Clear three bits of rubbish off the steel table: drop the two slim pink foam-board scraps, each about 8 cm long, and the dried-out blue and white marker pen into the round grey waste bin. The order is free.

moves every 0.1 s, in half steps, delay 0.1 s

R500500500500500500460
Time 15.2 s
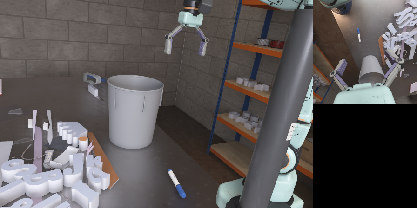C520 R521526403500600500411500455092e574495365

R501516503498500499460
R503542510497502497460
R505578515496504494460
R508610523495504492500
R510632525494506493500
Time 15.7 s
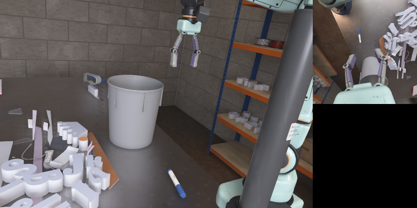C520 R521533404502600498410501456050e574495365

R513646528494506493500
R513654527493508495500
R515656527493508495500
R518656526495510496500
R518656524496510499500
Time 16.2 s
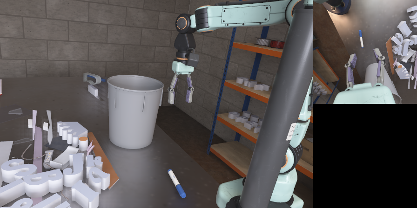C520 R523560410506600494409503460046e571495368

R518656524500510500500
R519656522502508501500
R521656523504508501500
R521656523503510503500e432532564
R522656521505510504500e428540571
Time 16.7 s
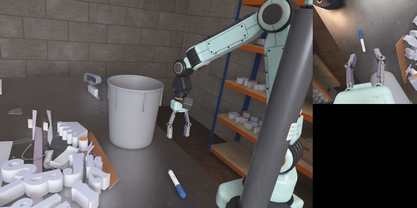C520 R527590414506600493406503465046e562498378

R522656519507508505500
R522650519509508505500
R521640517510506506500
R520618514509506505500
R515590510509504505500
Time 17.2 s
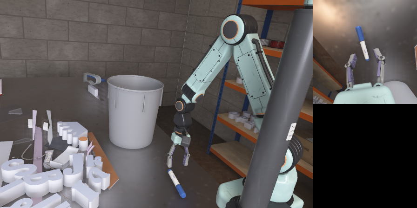C520 R531619418502600497405501470046e548507392

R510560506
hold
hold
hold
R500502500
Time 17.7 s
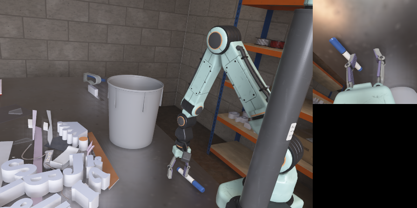C520 R532628419500600500404500472046e543514399

hold
hold
R507500505500496500500
R515500510500488500500
R530500518500478500500
R543500523499468502500
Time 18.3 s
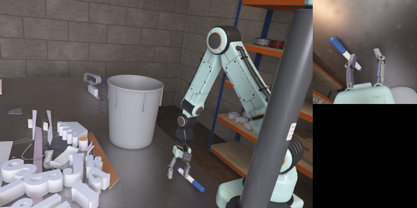C520 R533628420500600500405500470046e543514400

R551500528499464502500
R555500530500460500500
R547510527500464500500
R539522521500472500500
R525536514500482500500
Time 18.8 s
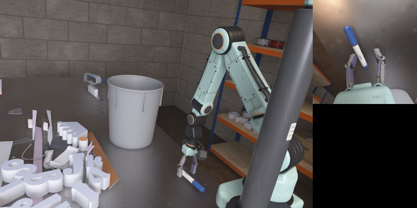C520 R542629425500600500413500450046e547514403

R513542510500490500500
R507536505
hold
R500512500
R500504500
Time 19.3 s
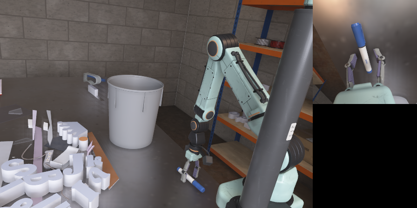C520 R545635426500600500418500443046e545519408

hold
R500500500500500500460
R500500500500500500460
R500500500500500500460
R500500500500500500465
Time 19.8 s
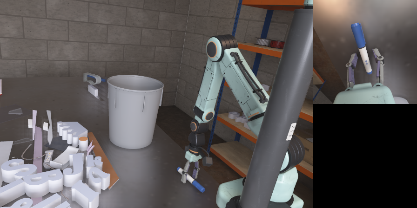C520 R545636426500600500418500443035e545520409

hold
hold
hold
R500486500
R500464500
R500438500
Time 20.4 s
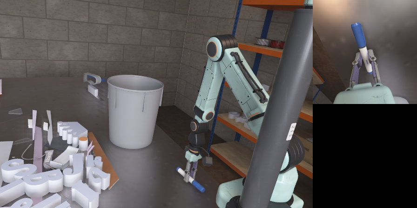C520 R545635426500600500418500443015e545520409

R500418500
R500414500
R500424500
R501446498
R500468500
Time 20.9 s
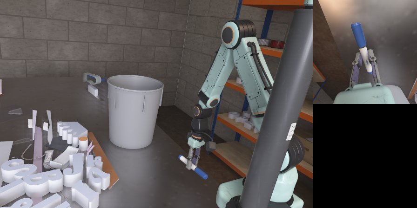C520 R545621427500600500418500443015e551510400

hold
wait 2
R500500500
hold
R493486506502496501500
R482466519506492502500
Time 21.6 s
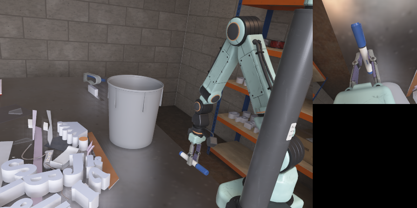C520 R545618426500600500418500443015e553507397

R465436534509484504500
R451410548513476505500
R442390557516470504500
R434378560518466505500
R431372561519466505500
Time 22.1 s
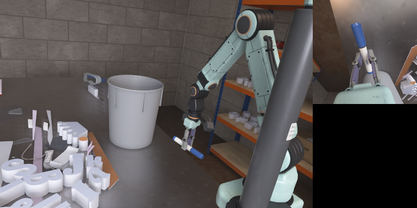C520 R538604434497600506426502433015e556503391

R431370561519466505500
R431368561521466506500
R430370563521464506500
R426374568522466504500
R424380574523466502500
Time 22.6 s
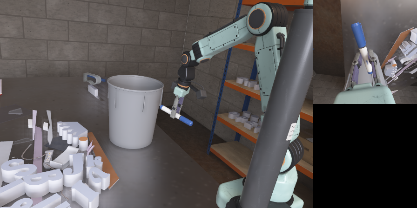C520 R525580445491598518442509419015e559500384

R420390585523468500500
R416402594526468499500
R413418603526470499500
R410434611527470497500
R409452619529472496500
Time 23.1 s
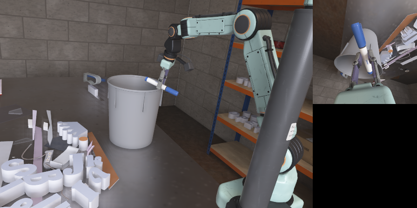C520 R509561462486594530460522411015e554503389

R407472625531470497500
R414498621529472498500
R424524612526474499500
R441538591519480501500
R459544568514486503500
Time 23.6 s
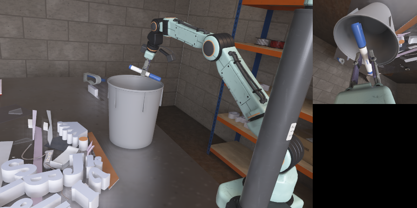C520 R493558484481588543477538411015e542519405

R475534542
R489522524503494503520
hold
hold
R499502502
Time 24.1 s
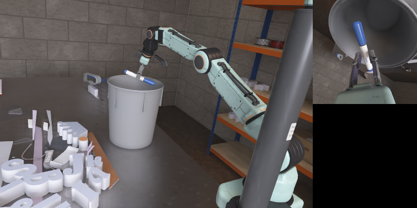C520 R489563491477586545481542411027e539530413

hold
hold
hold
hold
hold
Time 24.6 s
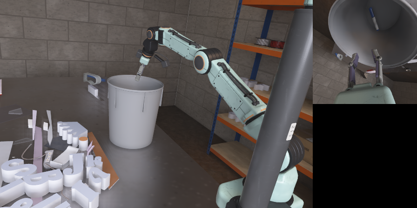C520 R489563491477586545482542411036e539530413

hold
R490496487502494494485
R480490473504486489500
R465484452507474483500
R454478437509466478500
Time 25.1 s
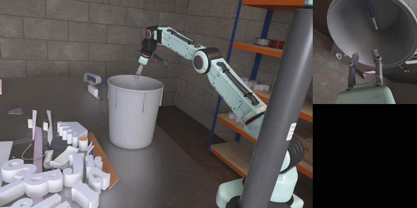C520 R487562489478586545486543411030e538530412

R447476426509460476500
R444478423511458472500
R445482421511456472500
R444490423511456472500
R446502428509456471500
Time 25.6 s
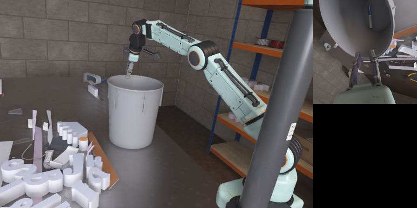C520 R478558475480587546516549414021e533525404

R449516433509456471500
R450530440510456469500
R453542445510456469500
R455554450510456469500
R457562456509456471500
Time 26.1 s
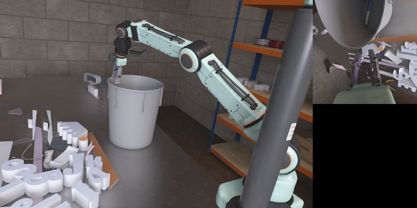C520 R468562463484587546549548427021e527525396

R459570461509456471500
R461574463509456471500
R464580467512456470500
R465582469512456470500
R468586471512456470500
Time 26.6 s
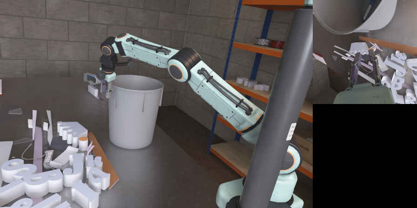C520 R461576456487587548575540448021e520530390

R470586473512458470500
R472588472512458470500
R474588473512458470500
R475588471512456470500
R476588469512456470500
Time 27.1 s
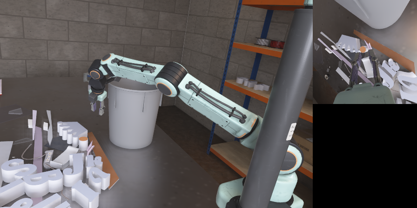C520 R455592451490585551593526474021e513539385

R477588470511456472500
R477586470511456472500
R481580471510460474500
R484572475509464476500
R487556478507472481500
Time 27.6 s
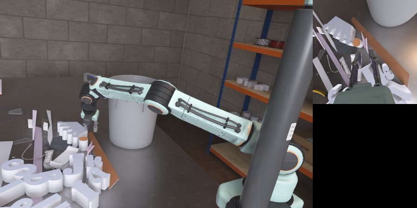C520 R451608445491583554600509502021e508549380

R491540486505478487500
R495524490
hold
hold
hold
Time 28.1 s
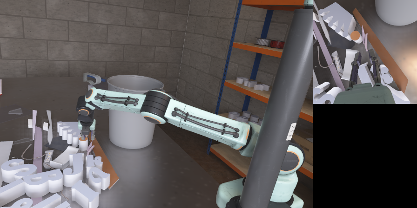C520 R450615443491582556599502514021e506554377

R500500500
hold
R498502499
R499520497502502501500
R497540497
R497554501502504501500
R495560507
R495558518502502501500
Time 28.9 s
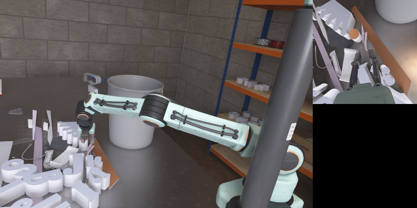C520 R449619442491582556599502513021e506557377

R495558524
R496556526
R497554529
R496550526500500500500
R497546525
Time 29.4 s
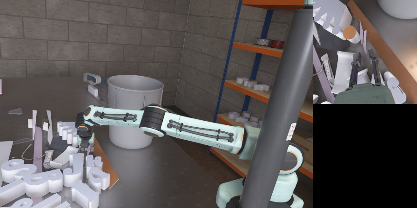C520 R449630446491582557599502512021e506567383

R497532518
hold
hold
hold
hold
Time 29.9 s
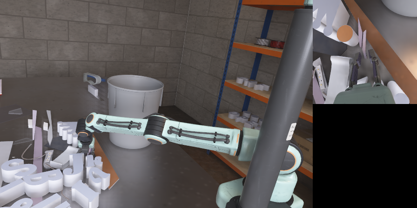C520 R448636449492582557599502512021e509575391

hold
R500500500500500500480
hold
hold
hold
hold
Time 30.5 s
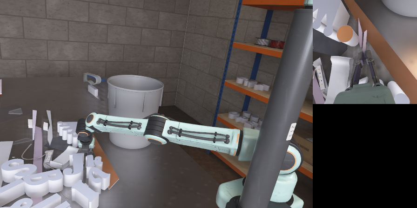C520 R448636449491582557599502512005e509575391

hold
R501498498
R502480488
R504458474
R506428464
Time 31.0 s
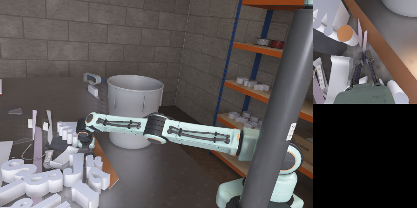C520 R448635449491582557599502512005e509575390

R508412458
R506414464
R505428472
R502454484
R503474493
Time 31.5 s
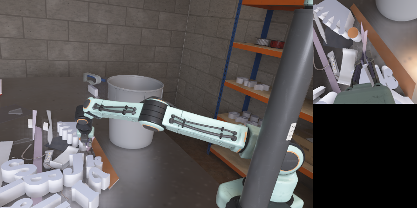C520 R449620442491582557599502512005e505560377

hold
hold
hold
hold
R499476508503498499500
R499452519503494497500
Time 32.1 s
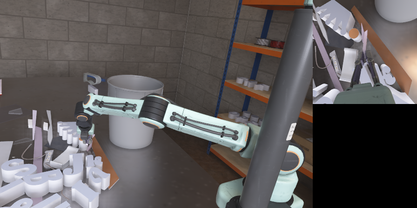C520 R449618441491582557599502512005e506557376

R500416532506490496500
R503392542508486497500
R505374549510484497500
R506364552510482497500
R506358552511482500500
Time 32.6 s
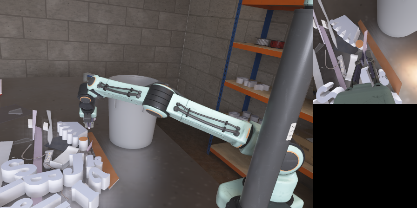C520 R450602448489579560598499520005e507551378

R504356551513480501500
R512356552514482501500
R519360557514482501500
R536370563512486502500
R554384572510492502500
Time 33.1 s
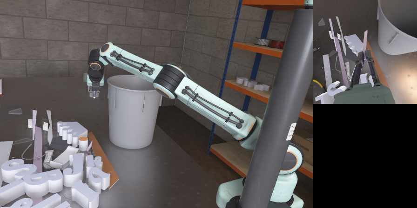C520 R451575458481574564595497531005e512540385

R575408583504498501500
R589432590500504500500
R603464594494508500500
R609488594489512500500
R607508589487512499500
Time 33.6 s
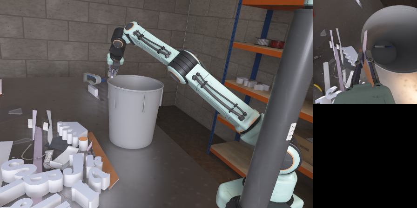C520 R466560474481573565595497531005e521533394

R598516579487512499500
R579518563489508500500
R559516547
R536510529496504500500
R518506514498502499522
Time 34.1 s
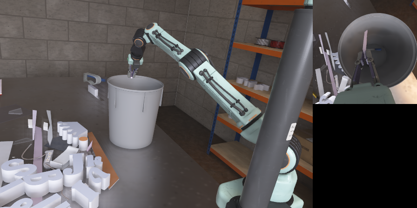C520 R482563487484578561597499526005e528532405

R507502505500502500500
hold
hold
hold
hold
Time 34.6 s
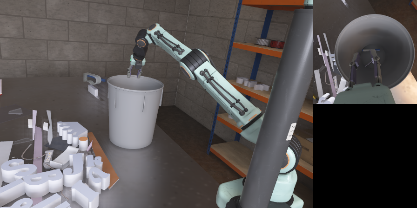C520 R483563488485578561597499525028e529532406

hold
hold
hold
R484496481501500498490
R467492459501498496500
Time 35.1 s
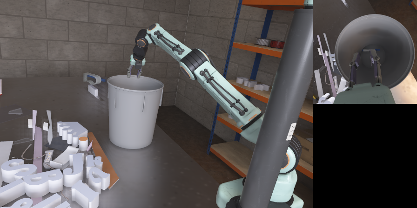C520 R483563488485578561597500525028e529532405

R441484430504498495500
R424482408505496493500
R413486391507496494500
R409500385507496494500
R410528388503498497500
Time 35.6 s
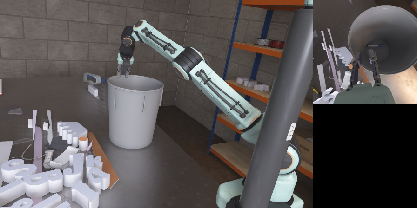C520 R472561474486577563596496527018e523531397

R417560399498498499500
R429596417494500500500
R444622435490502503500
R456638453490504503500
R465646463490504505500
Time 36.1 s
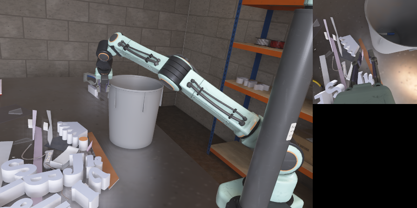C520 R458574457487578561596496527018e515535384

R469650469492502505500
R473650470493502506500
R473642470495500507500
R475630471497500507500
R482604476
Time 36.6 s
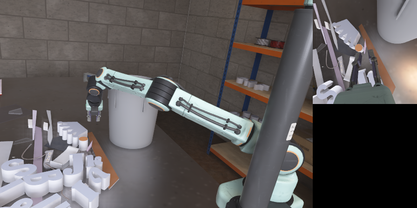C520 R452602451485580558597500525018e509547379

R486578482498498506500
R494546489
R496524494
hold
hold
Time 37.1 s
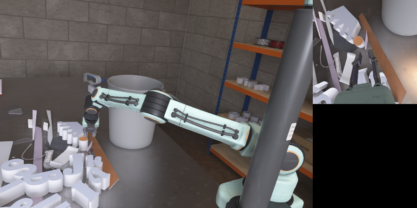C520 R450614448482581557596503526018e506554377

hold
hold
R499524497506502500500
R496548499511502500500
R495572507511504500500
R493578519509502499500
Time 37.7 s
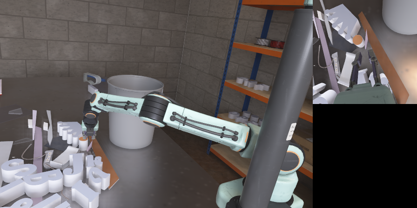C520 R449618447482579559597503526018e506556376

R490580531
R489576539
R489568539
R491556535
R493538523
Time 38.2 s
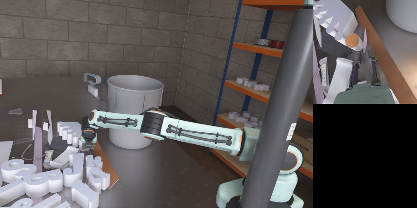C520 R447632453483577561597501525018e507570384

R497520514
hold
hold
hold
hold
R500500500500500500482
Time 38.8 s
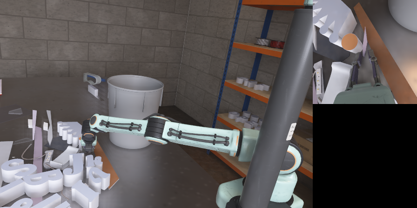C520 R447636456483577561597502525018e510576391

hold
hold
hold
hold
R501488492
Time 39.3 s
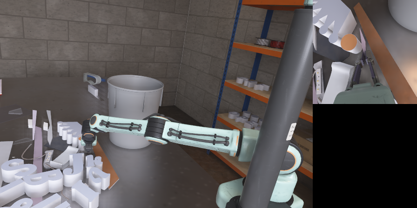C520 R447636456483577561597502525004e510576391

R507470477
R510442463
R514416454
R513410456
R512418464
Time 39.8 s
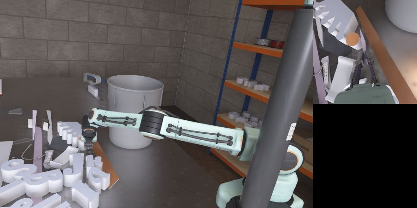C520 R448628451483577561597502525004e506568382

R508442475
hold
hold
hold
hold
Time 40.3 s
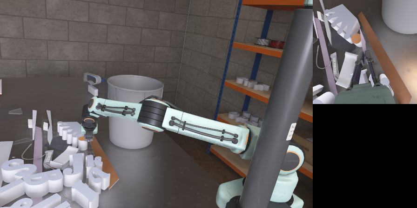C520 R449619447483577561597502525004e505558374

hold
R502476507
R504450512501500498500
R508416523503500497500
R513392528504498495500
R515374534507498494500
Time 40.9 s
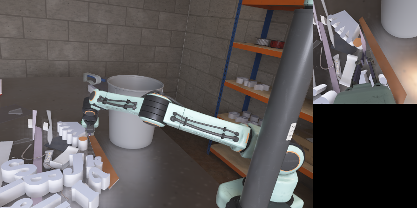C520 R450611449484577562597501525004e506555374

R514364536507496494500
R514360536508494495500
R515358534510494497500
R519358535511492498500
R526360538511494500500
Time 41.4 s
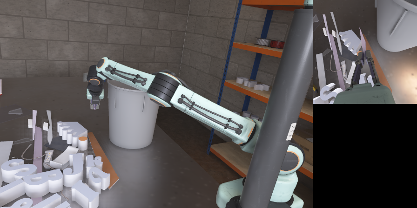C520 R453586455484574565596496528004e509544378

R540368547508498501500
R554382560506502500500
R574406574502508501500
R587434585497510501500
R599466592493514502500
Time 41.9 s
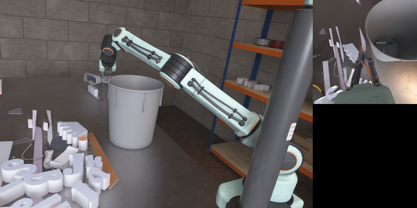C520 R461563465484571568596495528004e516534384

R602490595489514502500
R600508590489514502500
R591516580489512502500
R572518564491508501500
R555514547493506502500
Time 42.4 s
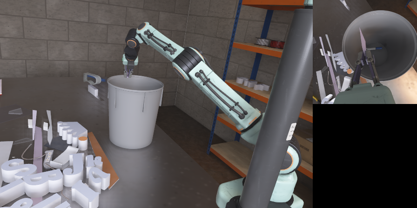C520 R479562482489575565598498520004e523531397

R534510528
R518504515499502502539
hold
R501500503500500500500
hold
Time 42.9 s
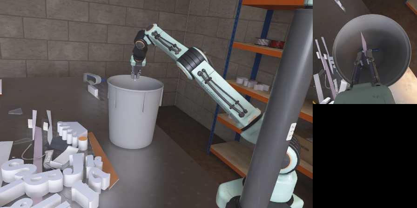C520 R485563487489577563598499518015e526531401

hold
hold
hold
hold
hold
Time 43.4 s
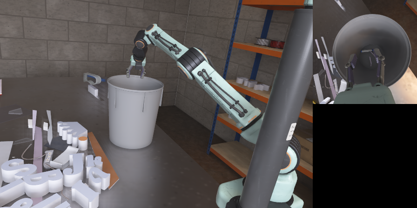C520 R485563487489577563598499518045e527531402

hold
hold
R502486488500500500540
R504468474500500500540
R507446455500500500540
R508430441500500500539
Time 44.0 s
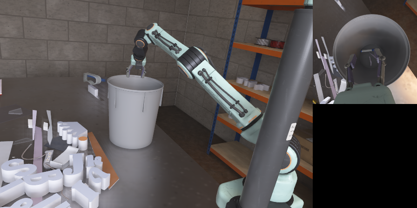C520 R485562486489577563598499518053e526530401

R509424437
R511426438e506458451
R509438448
R507452460
R506470474
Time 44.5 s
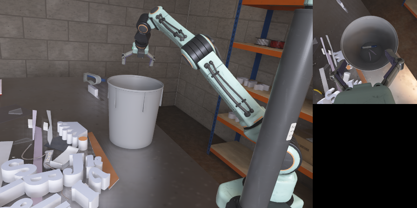C520 R487549475489577563598499518092e527522391

hold
hold
hold
hold
hold
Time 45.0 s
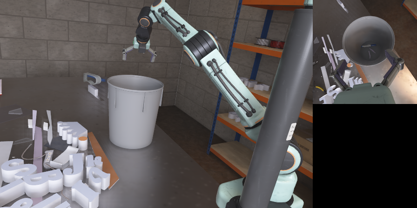C520 R487545472489577563598499518092e528520388

hold
hold
hold
hold
hold
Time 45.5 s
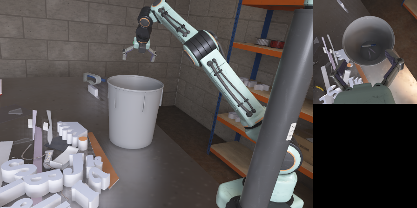C520 R487545472489577563598499518092e528520388

hold
hold
hold
hold
hold
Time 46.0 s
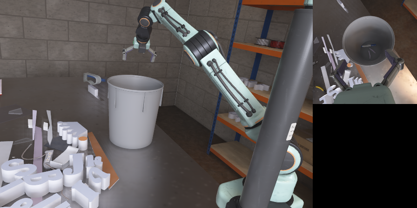C520 R487545472489577563598499518092e528520388

done
